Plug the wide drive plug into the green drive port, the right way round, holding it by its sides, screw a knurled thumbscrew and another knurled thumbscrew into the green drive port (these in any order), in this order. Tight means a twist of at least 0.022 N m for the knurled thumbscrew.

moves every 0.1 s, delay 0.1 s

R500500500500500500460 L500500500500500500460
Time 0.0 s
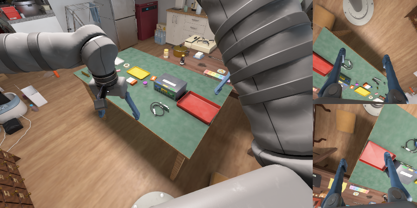C548 R590601361500600500400500510124e526499322 L463595325500600500400500510124e386526293

R500500500500500500460 L501500501500498499460
R500500500500500500460 L501500503501495498460
R497502501500499501500 L503500507502487496500
R493504502501497501500 L505500512503478494460
R485510505502493503460 L507500516503470491468
R475517508503488505460 L508500520503464489500
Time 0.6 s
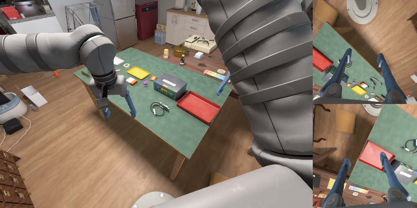C548 R589602361499600500400499509087e526499322 L464595327504600502400504497084e385528293

R463525512505483507471 L509500522502461487500
R454531515507479509500e504498500 L510500523501459486500
R447535517509476510500e507498502 L510499523500458485500
R444536518510474510500e507502504 L510500523499458484500
R443537518511474510500e499511508 L510499523498458483500
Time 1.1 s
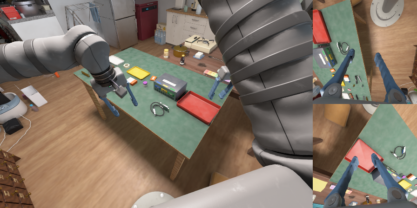C548 R574612366489599506402490484044e527499322 L468595335518598510419521446069e381537293

R443537518511474509500e490521510 L510500523496459482500
R444536518512475509500e487525511 L510499523495460481500
R445536518513475508500e484529511 L510499523494461481500
R445536518514476508500e486530511 L509499523493461480500
R445536517515476508500e482535510 L510499523491461479500
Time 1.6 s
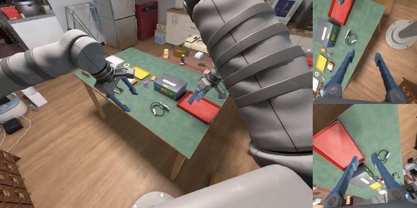C548 R550627374472595514416484447044e523507326 L473595345534592520470530409069e379549292

R448534517515478507500e483535509 L510500523490462477500
R453531515514480506500e486532508 L510499523489463477500
R462525512512484505500e490526506 L509499523488464477500
R472518509509489504500e492519504 L509499523487465476500
R484510506506494502500 L510499523485466475500
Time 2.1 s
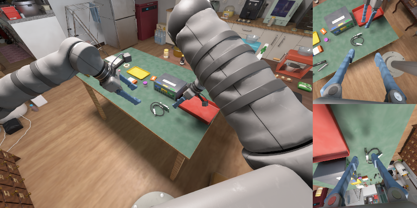C548 R530641381458588521438490422044e517520330 L477594354548583528530515406069e379562291

R492505503503497501500 L510499523484467474500
L510499523483468474500
L510499523482469473500e512539496
L509499523481470473500e514539496
L509499522481471473500
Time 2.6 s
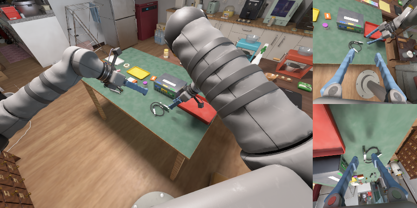C548 R525644383456587523443493418044e516523331 L481594364561571536569475432069e382577290

L509499521481474474500
L508499519482477475500
L507499516485481479500
L505500512489486485500
L503500507494492491500
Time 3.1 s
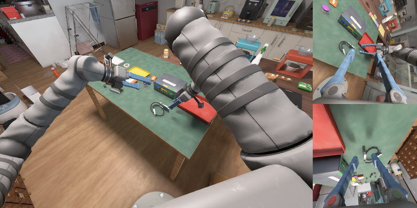C548 R526644383456586523443493418044e516523331 L485593373570558542571435471069e389590288

hold
L500500501
hold
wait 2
R498503501
R496508502500501500500
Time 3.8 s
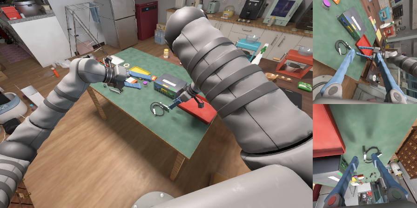C548 R526644383456586523443493418044e516523331 L485593374572555544567428480069e391593288

R492516504500502500500
R489521506500502500492
R487525507500502500500
R487525508e491525502
R489523507501501500500e492523501
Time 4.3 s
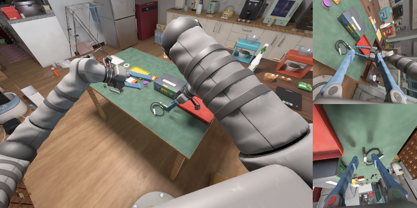C548 R522650385456587524442493419044e514529331 L485593374572555544567429480069e391593288

R490519506
R493515504
R495510503
R497505502
hold
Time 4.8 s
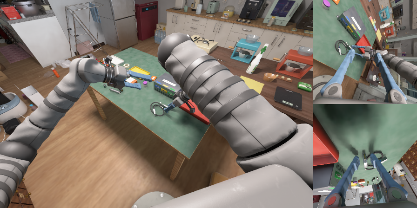C548 R519658387456586525441493419036e512537332 L485593374571555544567429480069e391593288

R499501500
hold
R500500500500500500464
R500500500
hold
hold
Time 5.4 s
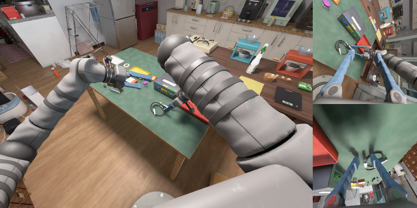C548 R518659387456586525441493420036e512537332 L485593374572555544567429480069e391593288

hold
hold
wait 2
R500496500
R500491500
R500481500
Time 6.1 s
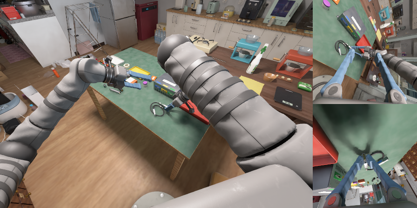C548 R518659387456586525441493420011e512537332 L485593374572555544567429480069e391593288

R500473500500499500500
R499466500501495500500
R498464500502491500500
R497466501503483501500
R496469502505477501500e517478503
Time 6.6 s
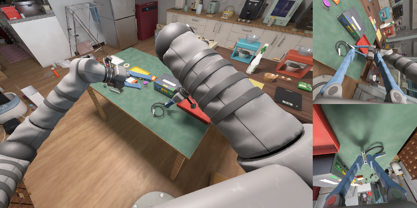C548 R518648387455586524444494417012e510529329 L485593374572555544567429480069e391593288

R495472502507472502500
R494474502508470503500
R493475502509469504500e520490506
R493477502509469504500e513497505
R494477502510470505500e507503504
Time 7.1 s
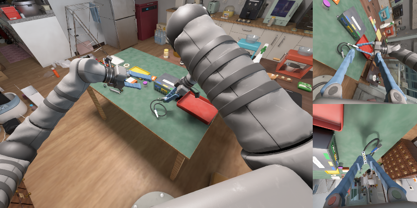C548 R516636388446583514479503402011e518522331 L485593374572554544567429480069e391593288

R494477501510470505500e503507504
R494477501511470506500e502509504
R493477501512470507500e502510504
R493477502512471508500e504510505
R494476502513472509500e506510506
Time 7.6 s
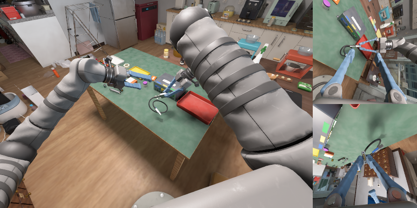C548 R513626388438578500523518404011e519524332 L485593374572555544567429480069e391593288

R494476502513472510500e507510506
R494477501513472511500e508511507 L501500500
R494476502514472512500e510510507 L503501501
R494476502514473513500e512510507 L507502502501499500500
R494476502515474514500e513509507 L513504504502498499500
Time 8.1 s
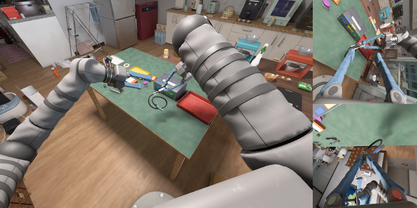C548 R510616389430570487554540426011e522528335 L486593374572555544567429480069e391593288

R494476502515475514500e513509507 L519506505502497499500
R494478502514477513500e513508507 L519506505502497499500
R495481501512480512500e512507506 L516505504502497499500
R496486501509485510500e510506505 L510503502
R497490500506490507500e506505503
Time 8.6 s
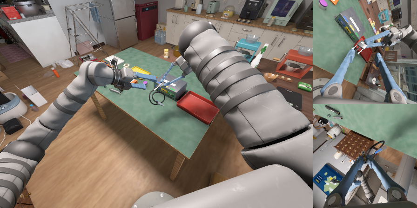C548 R508607390425561475566563459011e527531337 L492595376571553548567428480069e395596289

R499495500503495504500
hold
hold
hold
hold
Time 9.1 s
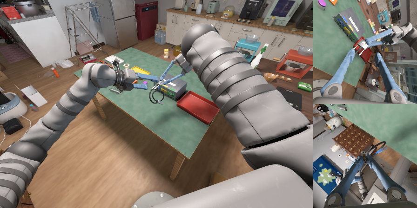C548 R507604390424558471565569469011e528533338 L493596376570552548567428480069e396597289

L500501502501502501500
L500503503503505501500
L501506506506509501500
L501508508510513501500
L501511511512517500500
L502511512514519500500
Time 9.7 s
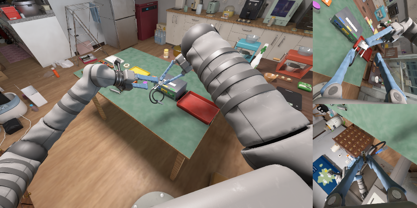C548 R507604390424558471565569469011e528533338 L494598378575549544565431468069e396597289

L502511512514519500500
L502510511514517500500
L501508508511513500500
L500506505508509499500
L500503503
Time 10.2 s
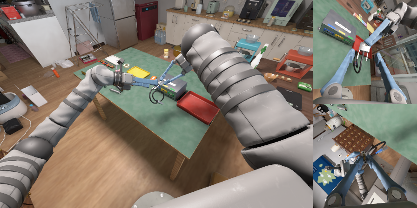C548 R507604390424558471565569469011e528533338 L494602383585542533553439441069e400597291

hold
hold
hold
L504503501500500500500
L510505503500501500492
L517509506500501499500
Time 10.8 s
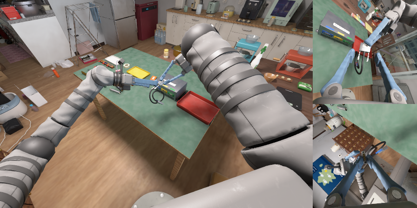C548 R507604390424558471565569469011e528533338 L495603384586540532551441438069e401597291

L521510507500501499500
L521511507500501499500
L519509506
L514506505
L509504504
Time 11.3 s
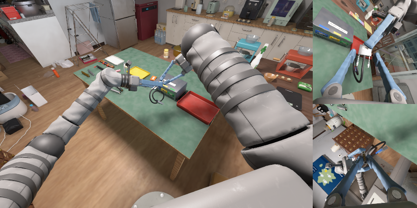C548 R507604390424558471565569469011e528533338 L503607386587539530549440437061e408598294

L505502502
L502501501
hold
hold
L500500500500500500460
L500500500500500500460
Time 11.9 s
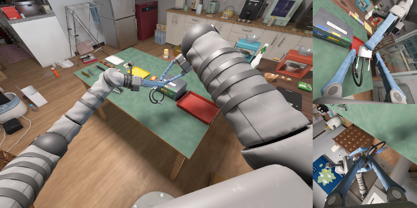C548 R507604390424558471565569469011e528533338 L505607387587539530549440437061e410598295

L500500500500500500460
L500500500500500500460
L500499499500500500490
L500499499500500500490
L500499499500500500490
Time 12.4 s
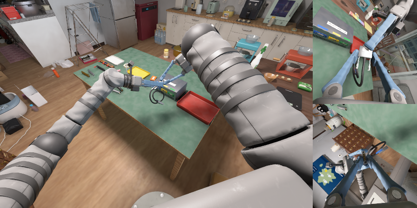C548 R507604390424558471565569468011e528533338 L505608387587540530550440437041e410598295

R500500501
hold
hold
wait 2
R500500500500500500500
hold
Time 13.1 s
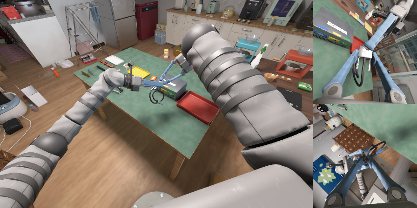C548 R507604390424558471565570469011e529533338 L505607387586540531550440437041e410598295

hold
hold
R500500500500500500523
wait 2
L500500500
hold
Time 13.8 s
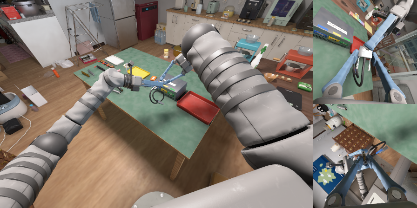C548 R507604390424558471565570469016e529533338 L505607387587540531550440437041e410598295

hold
R501499501
R505497502
R512492505
R521484508
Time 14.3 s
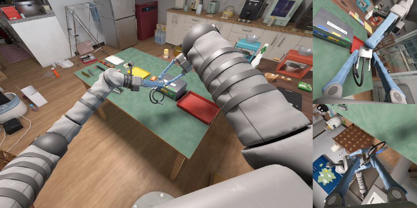C548 R508604390424558471565569469034e529533338 L505608387587540530550440437041e410598295

R529478512 L500501501501500501500
R536477514501500500500 L499504502504499503500
R537480514 L499509505507497506500
R532486511 L498514508512496510500
R522492507 L498519511515494514500
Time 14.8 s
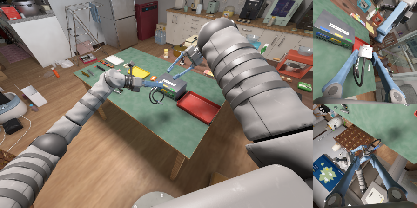C548 R521596395424558471565570469034e540531340 L505609388584542534553445435041e409598294

R512497503 L496522513517494517500
L496523514518494519500
L496523514517494521500
L496523514517494521500
L497523514516494522500
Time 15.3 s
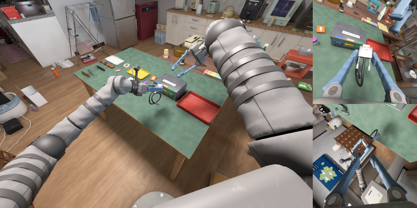C548 R525594396424558471565570469034e546531341 L503619393569551552568478431041e408599294

L496523514515494522500
L496523514514495523500
L496522513513495522500
L497518511510496520500
L498514509508497516500e508489510
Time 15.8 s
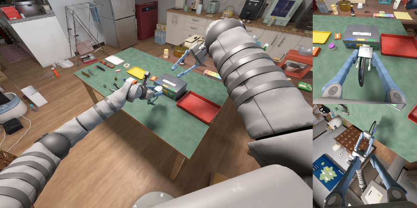C548 R525594396424558471565570469034e546531341 L502628399548556568574515435041e412599295

L500511507507497514500e499462521
L501511506506498513500e497433532
L501512505505498512500e505411538
L497514506503498512500e522400537
L494514506502498512500e542399532
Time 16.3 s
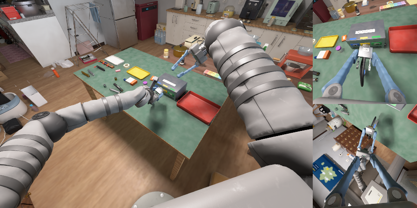C548 R525594396424558471565570469034e546531341 L503634402534556575571536440041e414582304

L494515510501497511500e551423522
L498519513500497509500e549461512
L507524513497498504500
L516528510495499498500e527523500
L522527506493499493500e517531498
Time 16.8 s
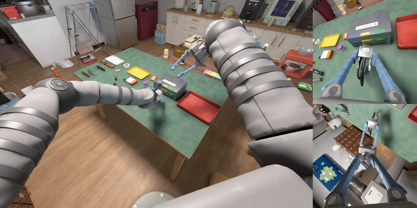C548 R525594396424558471565570469034e546531341 L503642406525559576568545442041e431557313

L524525501490500488500
L523521498488500485500
L523517495487500483500
L522513493486500483500e506513498
L520510492486500483500e504512498
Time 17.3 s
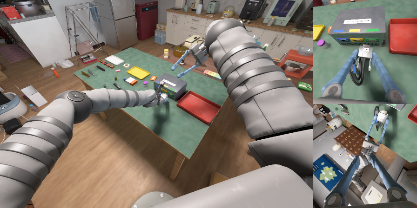C548 R525594396424558471565570469034e546531341 L513651406536565567575523437041e437567312

L517507493488500485500e502512498
L512504495492500489500e501511498
L508502497495500493500
hold
hold
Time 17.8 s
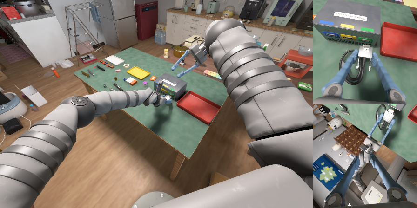C548 R525594396424558471565570469034e546531341 L519653404547567558577501436041e439571311

hold
hold
hold
hold
hold
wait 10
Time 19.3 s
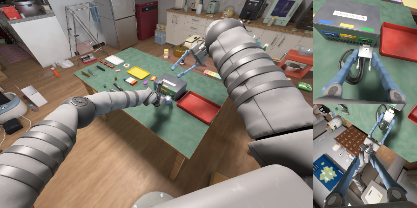C548 R525594396424558471565570469034e546531341 L519653404547567557577501436041e439572311

hold
L501500501
L501500503
L502500507500500501500
L503500509500500502500
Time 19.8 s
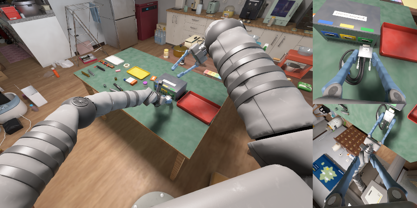C548 R525594396424558471565570469034e546531341 L519653405547567557577501436041e439572311

L503500509
L503501507500499502500
L503500506
L503500505
L502500504
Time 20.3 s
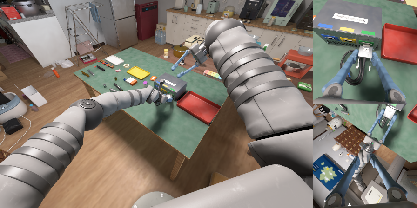C548 R525594396424558471565570469034e546531341 L520654408545568558577503436041e444574310

L502500503
L502501502
L501502502
L501503501
hold
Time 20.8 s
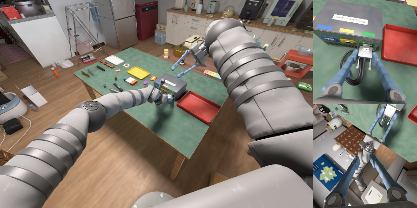C548 R525594396424558471565570469034e546531341 L521654409545568558577503436041e447575309

L502501501
L502500502
L504499503
L505499504
hold
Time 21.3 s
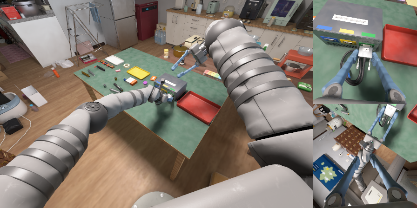C548 R525594396424558471565570469034e546531341 L521654409545568557577503436041e448576309

L505498503
hold
R500501501
hold
hold
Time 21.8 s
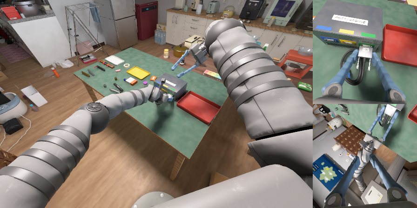C548 R525594396424558471565570469034e546531341 L522654410544569557577503437041e449576309

L500500500500500500500
hold
hold
hold
R500500500 L501500500500500500511
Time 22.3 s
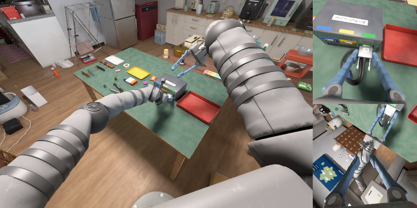C548 R525594397424558471565570469034e546531341 L521654410544569557577503437041e449576309

hold
hold
hold
L500501500
hold
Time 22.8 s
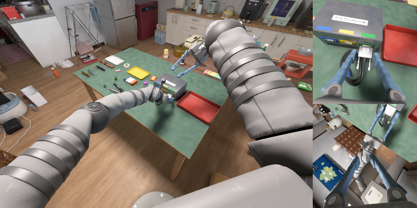C548 R525594396424558471565570469034e546531341 L522654410544569557577503437053e449576309

L500500500500500499500
L501499500501501498500
L500499499504501496500
L497500497507501493500e476506500
L496501494510501490500e467515497
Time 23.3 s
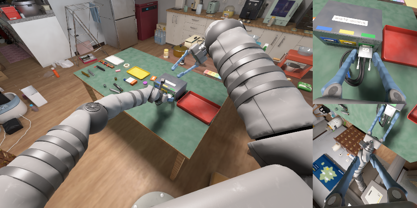C548 R525594396424558471565570469034e546531341 L521654410546566559577503436053e448577309

L496500493512501488500
L498499492513501487500
L498497493514501486500
L495498494515501485500
L493498496514501487500
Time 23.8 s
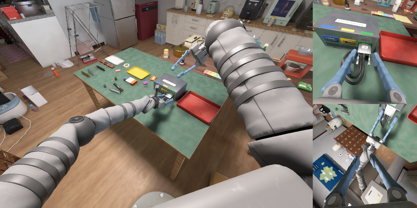C548 R525594396424558471565570469034e546531341 L521653407557547567576500435053e434589305

L493500497512500490500
L495500498508500493500
hold
hold
hold
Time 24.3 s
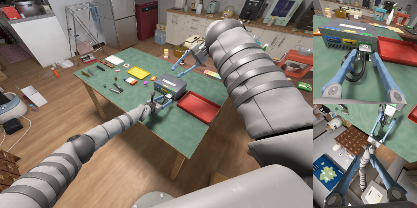C548 R525594396424558471565570469034e546531341 L519653405562531572576499435053e431604296

hold
L500500500500499500484
hold
L500500500
hold
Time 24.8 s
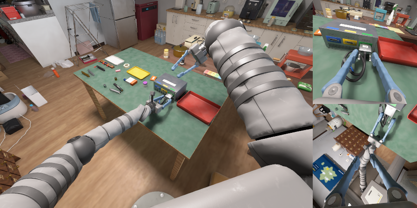C548 R525594396424558471565570469034e546531341 L518653406562531573576499435037e431605295

hold
L501500502
L502500503
L503500503
L502500502
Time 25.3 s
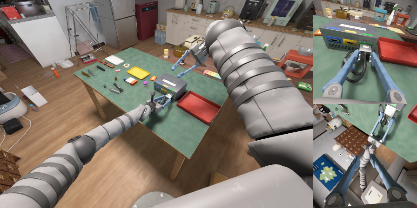C548 R525594396424558471565570469034e546531341 L519653406562531573576499436037e432605295

hold
hold
L502500501500500500490
L502500501500500500490
L502500501500500500490
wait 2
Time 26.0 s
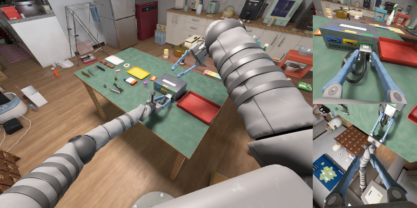C548 R525594396424558471565570469034e546531341 L519653406562531573576499436036e432605295

L502500501500500500490
L502500501500500500490
L503500502500500500490
hold
L505500504
L506499505
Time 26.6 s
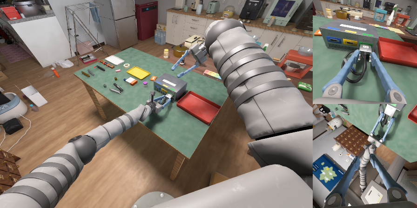C548 R525594396424558471565570469034e546531341 L519653406562530573576499436035e432605295

R500500501 L507499507
L508499508
L508499509
L509498509500500501500
L508498508
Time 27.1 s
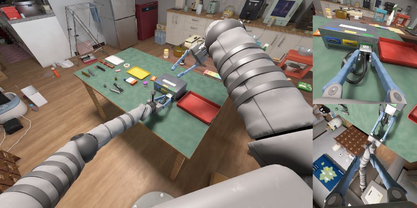C547 R525594397424558471565570469034e546531341 L520653407562530573576499435035e434604297

hold
hold
hold
L504499504500500500500
L501500500
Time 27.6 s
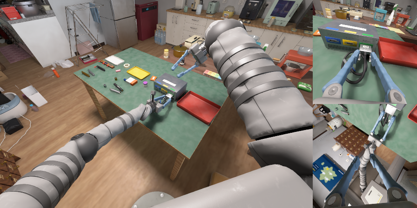C547 R525594397424558471565570469034e546531342 L520653408562530573576499435035e435603297

L500500500500500499500
L500500499500500499513
hold
R500500500
hold
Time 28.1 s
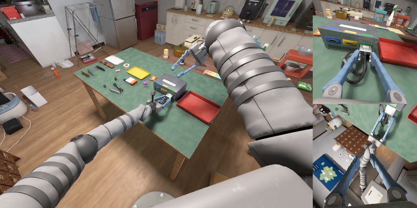C548 R525594397424558471565570469034e546531341 L519653407562530573577499436036e434604296

L500500500
hold
R500500500 L500500500
L499499498499500501500
L496499496
L493498492498500502500
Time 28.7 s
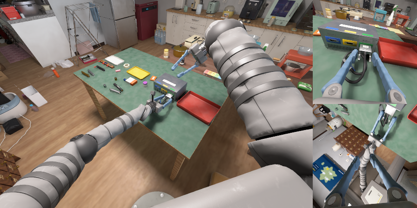C548 R525594397424558471565570469034e546531341 L519653407562530573576499435048e433604296

L490498488497500503500e479505493
L489497485497501503500e477508491
L489497485497501503500
L491498488
L493498492498500502500
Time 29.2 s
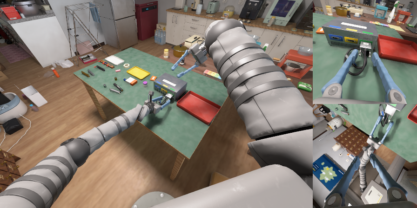C548 R525594397424558471565570469034e546531341 L515652402561535571576499435048e425607293

L496499495
hold
hold
hold
L500501500500500500474
hold
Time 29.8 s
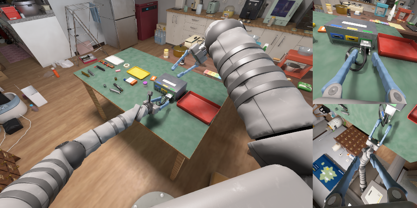C548 R525594397424558471565570469034e546531341 L514652400560537571576499435048e422608291

hold
hold
hold
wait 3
L501500501
L502500502
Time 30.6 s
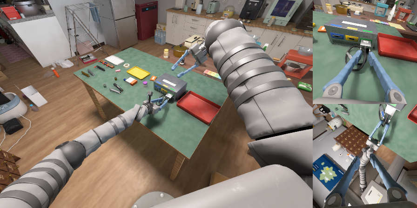C548 R525594397424558471565570469034e546531341 L514652400560537571576499435022e422608291

L503500503
L504500504
L504500505
L505500506
L505500506
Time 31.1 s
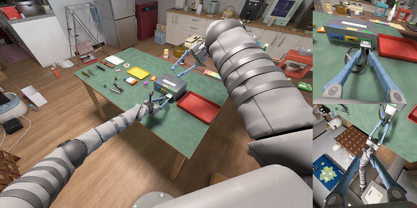C548 R525594397424558471565570469034e546531341 L515652401560537571576499435022e424607292

L505500506
L505500506500500501500
L503501504
L503501503
hold
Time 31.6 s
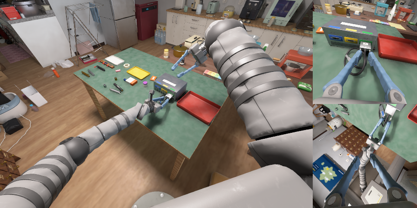C548 R525594397424558471565570469034e546531341 L516652403560538571576500435021e426605294

hold
L500500500
L499500498
L498500498
L498500498500500500525
hold
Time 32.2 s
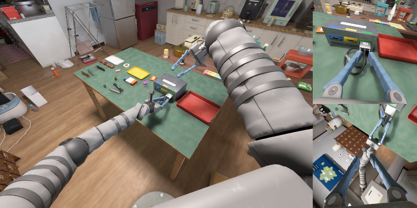C548 R525594397424558471565570469034e546531341 L516652402560538571576500435022e425606294

hold
L500500500
hold
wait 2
L502498502
L504496504
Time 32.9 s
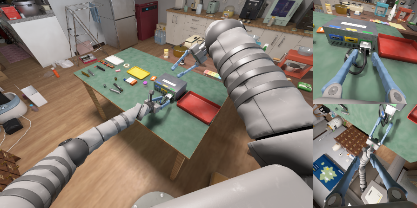C548 R525594397424558471565570469034e546531341 L515652402560538571576500435047e425606293

L506493507
L507492509
L507492509
L506493507
L503495505
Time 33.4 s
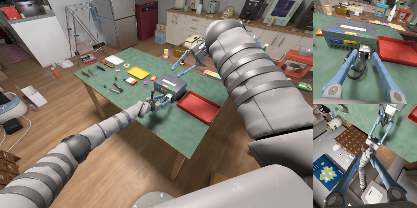C548 R525594397424558471565570469034e546531341 L518649405560538571576500435047e428603296

hold
hold
hold
hold
L498502502
L495506505501500500500
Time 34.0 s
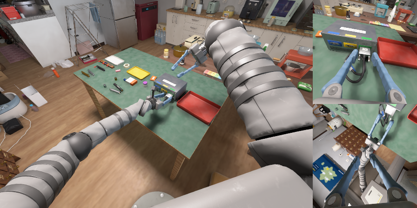C548 R525594397424558471565570469034e546531341 L518648406560538571576500435047e429602297

L496517506
L500526504
L505526497
L508515490
L509498490
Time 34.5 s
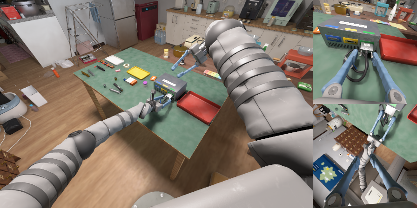C548 R525594397424558471565570469034e546531341 L519656406560537571576500435047e432601298

L506486495
L506478499
L506473501
L500478503
R500500500 L492489506
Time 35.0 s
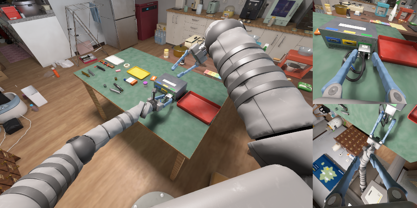C548 R525594397424558471565570469034e546531341 L519651405559538571577500436048e431605295

L491501506
L492514506
R500500500 L499520504
L500524503
L505517496
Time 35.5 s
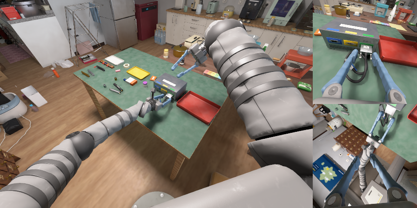C548 R525594397424558471565570469034e546531341 L518653407560537571576500435047e431602298

R500500500 L508508489
L509496489
L506485495
R500500500 L506478499
L506473501
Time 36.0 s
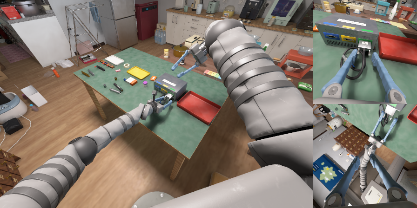C548 R525594396424558471565570469034e546531341 L519655405559538571577500436048e433606294

L501479504
R500500500 L494488508
L492501507
L492513505
R500500500 L496521502
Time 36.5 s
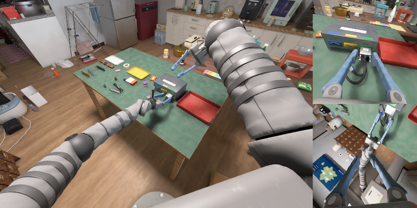C548 R525594397424558471565570469034e546531341 L518649407560537571576500435047e430603296

L498523501
L504518496
L510509491
L511496491
R500500500 L507486495
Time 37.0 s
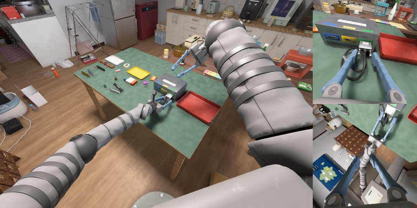C548 R525594397424558471565570469034e546531341 L520656405560537571576500435047e434604296

L504478497
L504473499
L500478503
R500500500 L494489508
L493501508
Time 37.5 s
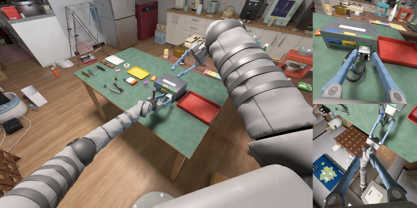C548 R525594397424558471565570469034e546531341 L519649406560538571577500436047e432607294

L492514506
R500500500 L497521502
L498523501
L504517496
L509509491
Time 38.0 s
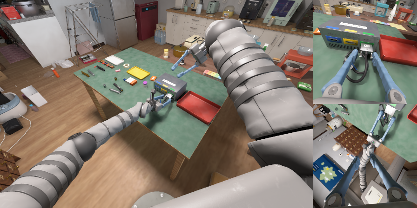C548 R525594397424558471565570469034e546531341 L518654407560537571576500435047e433603297

L511497490
R500500500 L506486495
L504478497
L503472499
L500477503
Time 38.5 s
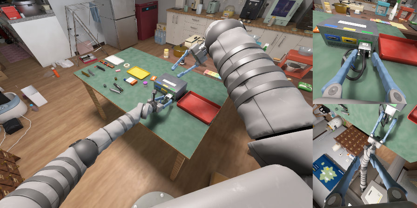C548 R525594397424558471565570469034e546531341 L519653405559538571577500436048e434608293

R500500500 L494490508
L493502508
L493513506
R500500500 L497520501
L498523501
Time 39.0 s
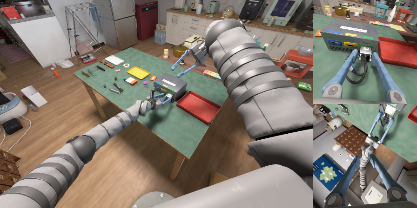C548 R525594397424558471565570469034e546531341 L518651407560537571576500435047e432605295

L504518496
L509510491
L511497490
L507486494
R500500500 L504478498
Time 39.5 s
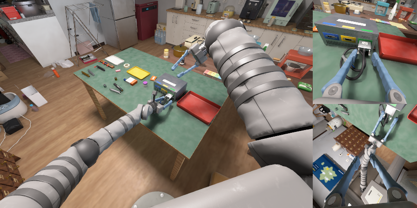C548 R525594396424558471565570469034e546531341 L520656405560538571577500436048e435608293

L504472499
L502476500
R500500500 L498488501
L498493502
hold
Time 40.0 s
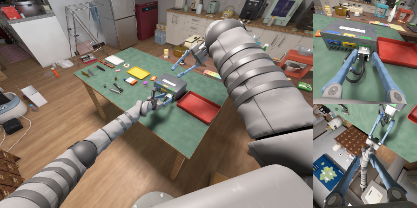C548 R525594397424558471565570469034e546531341 L519649405560537571576500435047e432609292

hold
R500500499 L499500500
hold
R500500500
L499501501
L496502504
L495510506
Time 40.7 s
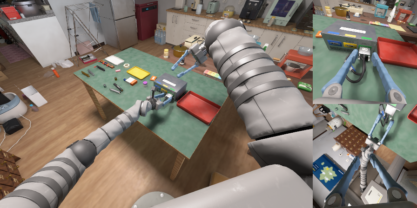C548 R525594396424558471565570469034e546531341 L518648406560537571576500435047e432608293

L497523505
L502527500
L508521494
L511506491
L510491493
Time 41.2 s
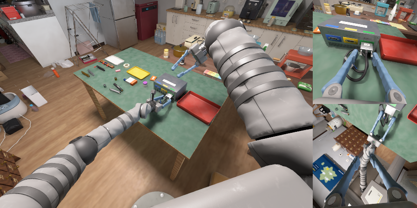C548 R525594396424558471565570469034e546531341 L518656406560537571576500435047e434606294

L505482497
L504474498
L502473501
R500500499 L496483506
L493495508
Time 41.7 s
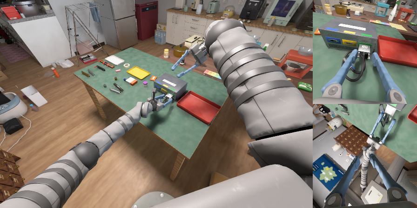C548 R525594396424558471565570469034e546531341 L519651405559538571577500436048e434610291

L492507507
L495518504
R500500500 L497523502
L501521499
L507514493
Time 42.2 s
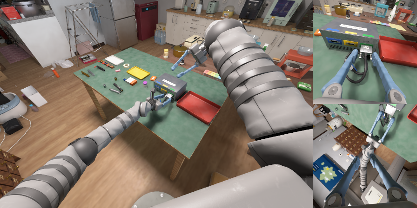C548 R525594396424558471565570469034e545531341 L518653407561537571576500435047e434606294

L510503491
L510491492
L504481497
R500500500 L504474498
L502473501
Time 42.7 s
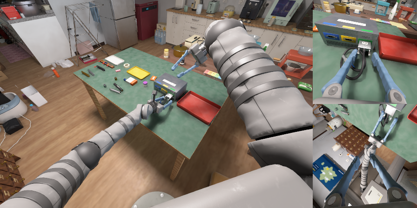C548 R525595396424558471565570469034e546531341 L519655405559538571577500436048e436610291

L496483506
R500500500 L493495509
L492508508
L495518503
R500500500 L497523501
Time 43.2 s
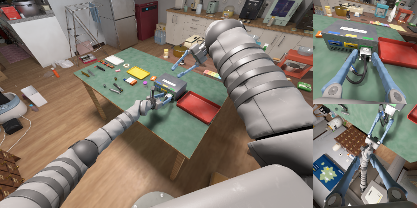C548 R525594397424558471565570469034e546531341 L518649407560537571576500435047e433608293

L501521498
L507514493
L510503490
L510490492
R500500500 L504482497
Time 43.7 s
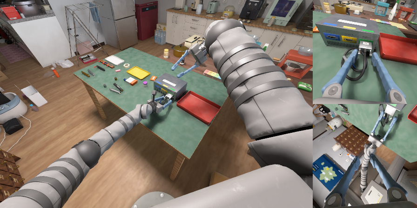C548 R525594396424558471565570469034e546531341 L520656405560537571576500435047e436609292

L505474498
R500499499 L502473501
L496482506
L493495508e492487510
L492507507
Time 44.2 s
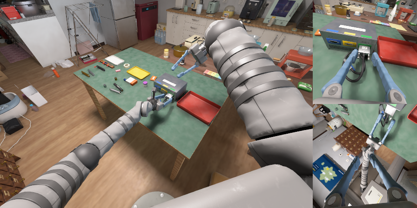C548 R525594396424558471565570469034e546531341 L519649406560538571577500436047e435611291

L495518504
R500500500 L497522502
L500521499
L507514493
L510504491
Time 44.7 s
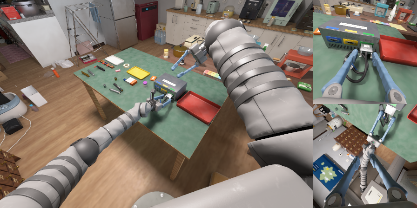C548 R525594396424558471565570469034e546531341 L518654407561536571576500435047e435607294

R500500500 L510491492
L505482497
L505475498
R500499499 L502473501
L496483506
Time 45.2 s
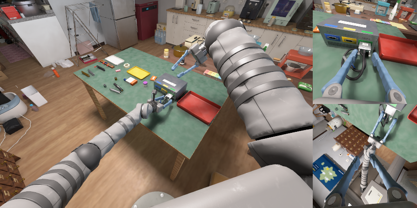C548 R525594396424558471565570469034e546531341 L519653405559538571577500436048e436611290

L493494508
L492507507
L495518504
R500500500 L497523502
L500522498
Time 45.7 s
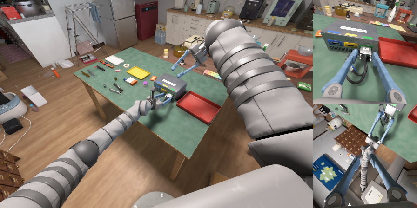C548 R525594397424558471565570469034e546531341 L518651407560537571576500435047e434608293

L507514493
L510504490
L511490492
L504481497
R500500500 L504474498
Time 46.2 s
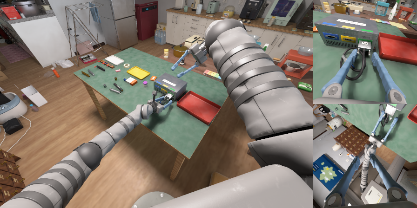C548 R525594396424558471565570469034e546531341 L520656405560538571577500436048e437611291

L503472500
L500482501
L498489502
L497495501
hold
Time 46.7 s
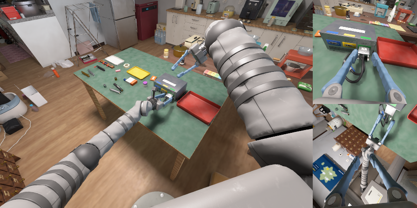C548 R525594397424558471565570469034e546531341 L519648405560537571576500435047e435611290

R500500500 L498500501
L500500500
R500500500
hold
L500500501
L498500503e497494505
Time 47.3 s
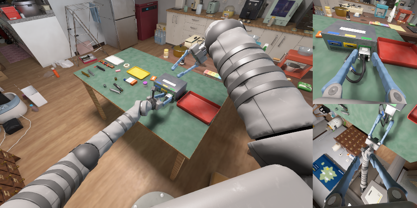C548 R525594397424558471565570469034e546531341 L519648406560537571576500435047e434611290

L495502506
L495508506
L497515504
L498522502
L498525501
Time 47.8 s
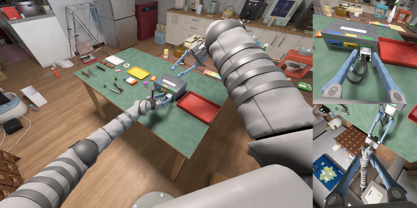C548 R525594397424558471565570469034e546531341 L518650407561537571576500435047e434608293

L503520496
L509511492
L511498492
L508486495
L505478498
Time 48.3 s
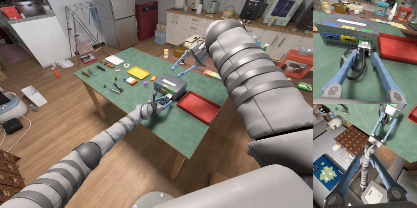C548 R525594397424558471565570469034e546531341 L520656405560538571576500436048e436610291

L504472499
R500499499 L502475500
L498485502
hold
hold
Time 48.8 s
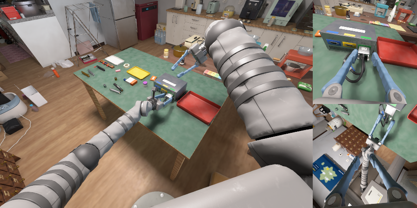C548 R525594397424558471565570469034e546531341 L519648405560537571576500435047e435611290

R500500500 L498500501
hold
hold
hold
L499496500
L498493499499499498473
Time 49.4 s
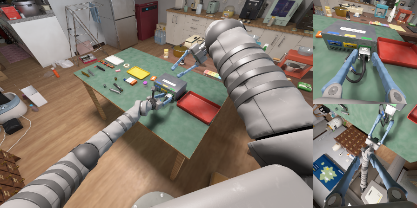C548 R525594397424558471565570469034e546531341 L518648406560537571576500435047e434611291

L496490501495497493500
L494490503491494487500
L491494508486491479500
L489498511482488474500
L488502514480486470500
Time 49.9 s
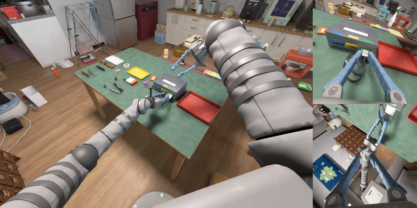C548 R525594397424558471565570469034e546531341 L517645407560536571579485440020e433612290

L487503514479486468500
L488504513478486468500
L489505511477486468500
L492507507476487469500
L494510504476487469500
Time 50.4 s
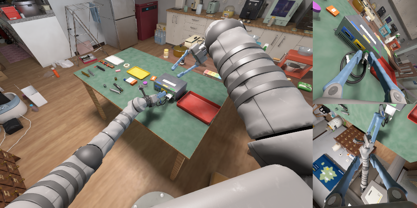C548 R525594397424558471565570469034e546531341 L512646412561531572570436468020e438612290

L495511502476487470500
L495511501475487470500
L495510500475487470500
L496511500476487471500
L499510498480489476500
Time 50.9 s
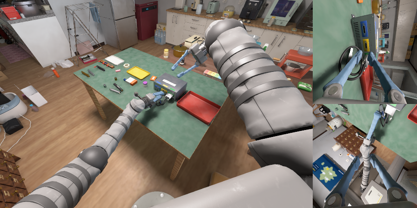C548 R525594397424558471565570469034e546531341 L509650413562531573536407508020e442613289

L502506497485492482500
L506503495491496489500
L508500494496498495500
L511499493
L510498493
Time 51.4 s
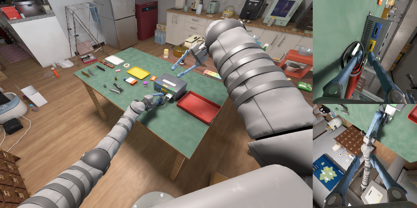C548 R525594397424558471565570469034e546531341 L510653412562531573510405531020e444615287

L508499494
L506499496
L504500497
L502500498500500500480
L501500499
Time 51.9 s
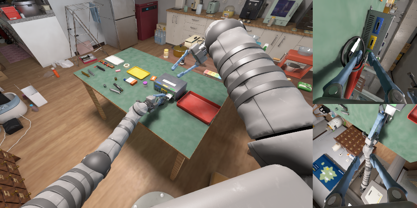C548 R525594397424558471565570469034e546531341 L513652410561531573510405531020e445616285

L500500500
hold
hold
hold
hold
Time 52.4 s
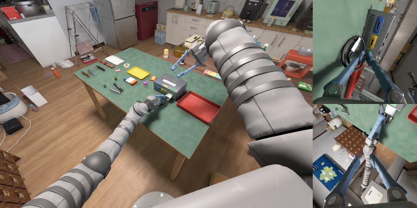C548 R525594397424558471565570469034e546531341 L514652409561531573510405531005e445617285

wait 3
L500498501
hold
hold
L500497501506504508500
L500497501513507516500
L500496501518510522500
L500496501520510524500
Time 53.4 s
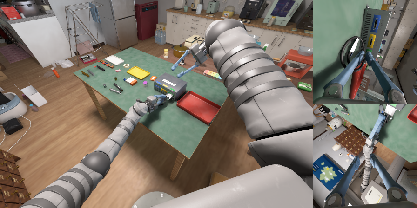C548 R525594396424558471565570469034e546531341 L514652409561530573521405522005e444616285

L500496501520510525500
L501496501521510525500
L501495501520511525500
L501495501519510524500
L501496500513507517500
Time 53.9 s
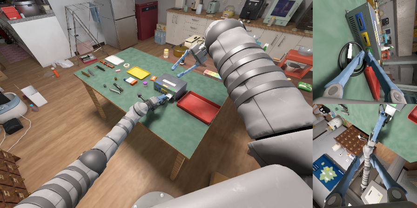C548 R525594396424558471565570469034e546531341 L514652409562531573554417489005e441615287

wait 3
L500497500500500500500
hold
L500500500
hold
hold
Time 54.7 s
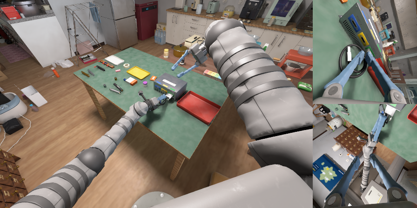C548 R525594396424558471565570469034e546531341 L514651409561531573563425479005e439614287

hold
L500500500500500500500
hold
hold
hold
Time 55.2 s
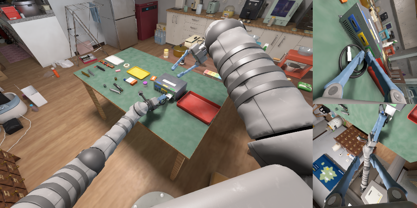C548 R525594396424558471565570469034e546531341 L514651409562530573562425479005e440614288

L500500500500500500514
hold
hold
hold
hold
hold
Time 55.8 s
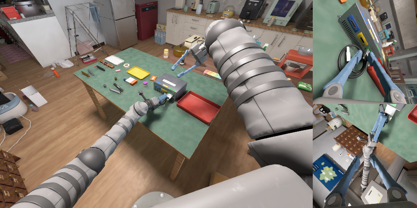C548 R525594397424558471565570469034e546531341 L514651410562530573562425478020e440614288

L499501500
L497497503500500501500
L495492506502501502500
L494487507505503507500
L495486505510505512500
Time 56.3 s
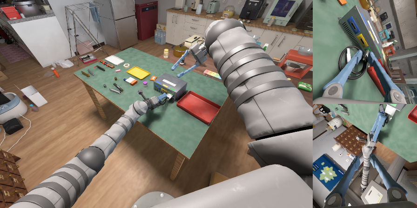C548 R525594397424558471565570469034e546531341 L513650411562530573563426477020e439613288

L500487500516508519500
L506491493520510525500
L510491489524512529500
L512492486526513531500
L513493486526514532500
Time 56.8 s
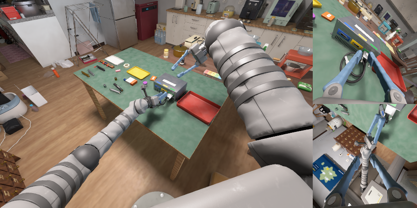C548 R525594397424558471565570469034e546531341 L514645409561531573577458453020e435612290

L513494486526514532500
L514497487526514532500
L514501489526513531500
L515504490526513532500
L516505491526514532500
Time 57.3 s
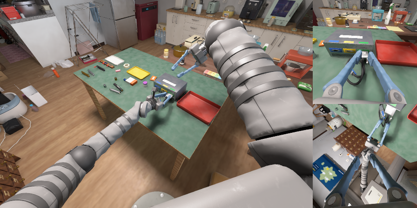C548 R525594397424558471565570469034e546531341 L520644404561531573572517433020e431612289

L517506490526514532500e505501500
L515507491526513531500e508504497
L513508493523512528500e510507494
L508507496519510522500e509505496
L502508499511506514500e505502498
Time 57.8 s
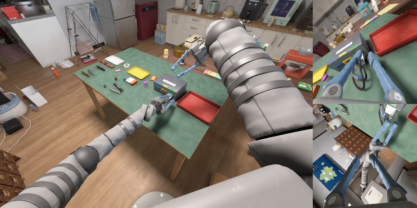C548 R525594397424558471565570469034e546531341 L526646400561531573540567438020e434613289

L495508502506503507500e500499501
L492509504e498497503
L490508506e497496503
L492506505
L494504504
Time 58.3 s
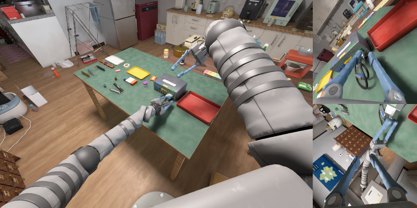C548 R525594397424558471565570469034e546531341 L524650401562530573531575442020e434613289

L496503502
L499501501499500500480
L500501500
L500500500500500500500
hold
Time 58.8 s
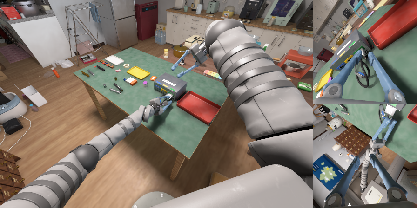C548 R525594397424558471565570469034e546531341 L523651402562531573531575442020e434612290

hold
hold
hold
hold
L500499500507503508500
L500500500513507516500
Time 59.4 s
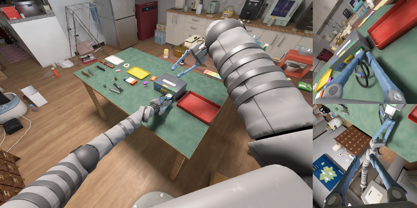C548 R525594397424558471565570469034e546531341 L523651402562530573532575442004e434612289

L500500499518509523500e498498501
L500500500520511525500e498498501
L500500500520511526500
L500500500521511526500
L499500500521511526500e498498501
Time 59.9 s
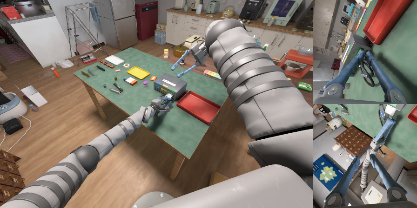C548 R525594397424558471565570469034e546531341 L523652402561530573503591460005e434612289

L499500500520510524500e499499501
L499499500514507517500e499499501
L500498501507504510500e499499501
L500498501e499499501
Le499499501
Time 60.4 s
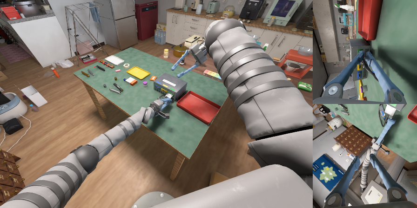C548 R525594396424558471565570469034e546531341 L523652401561530573472595484005e434612289

hold
hold
L500498501500500500510
L500498501500500500508
hold
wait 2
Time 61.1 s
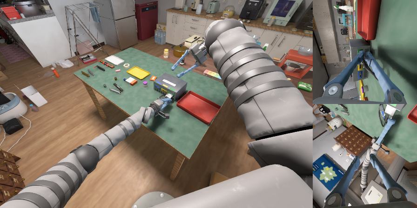C548 R525594397424558471565570469034e546531341 L523652401561531573471595485004e434612289

hold
L501500498
L502500496499499498500
L504499492497498496500
L505498487494497493500e505519482
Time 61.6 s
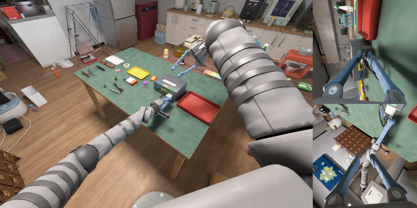C548 R525594397424558471565570469034e546531341 L523652401561531573471595484014e434612289

L504491482491496489540
L497483478487494484540
L489473477484492481540
L482466476482491478540
L478462477482490478540
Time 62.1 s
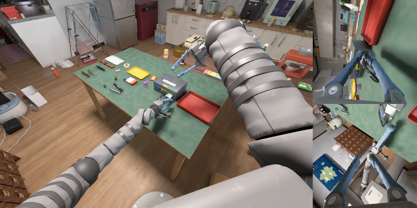C548 R525594397424558471565570469034e546531341 L523647394562531572489594469019e434622280

L477462477483490478527
L480466480485492481500
L485474485488494485500
L491483491492496490500
L496491495
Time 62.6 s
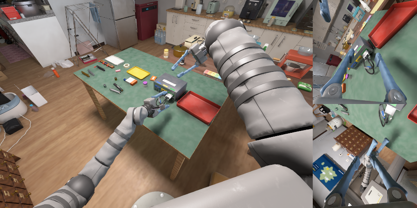C548 R525594397424558471565570469034e546531341 L514632385561531573520583448070e430629269

hold
hold
hold
hold
hold
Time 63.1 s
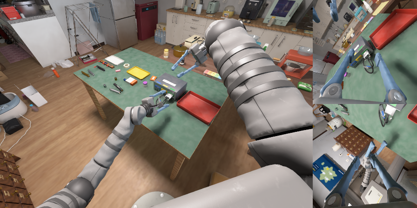C548 R525594397424558471565570469034e546531341 L513630384561531573525580445070e431630267

L500501500
hold
hold
hold
hold
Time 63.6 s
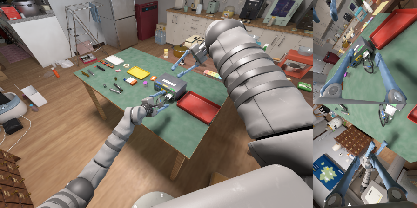C548 R525594397424558471565570469034e546531341 L513630384561531573525580445070e430630267

hold
hold
hold
hold
L501500500
done
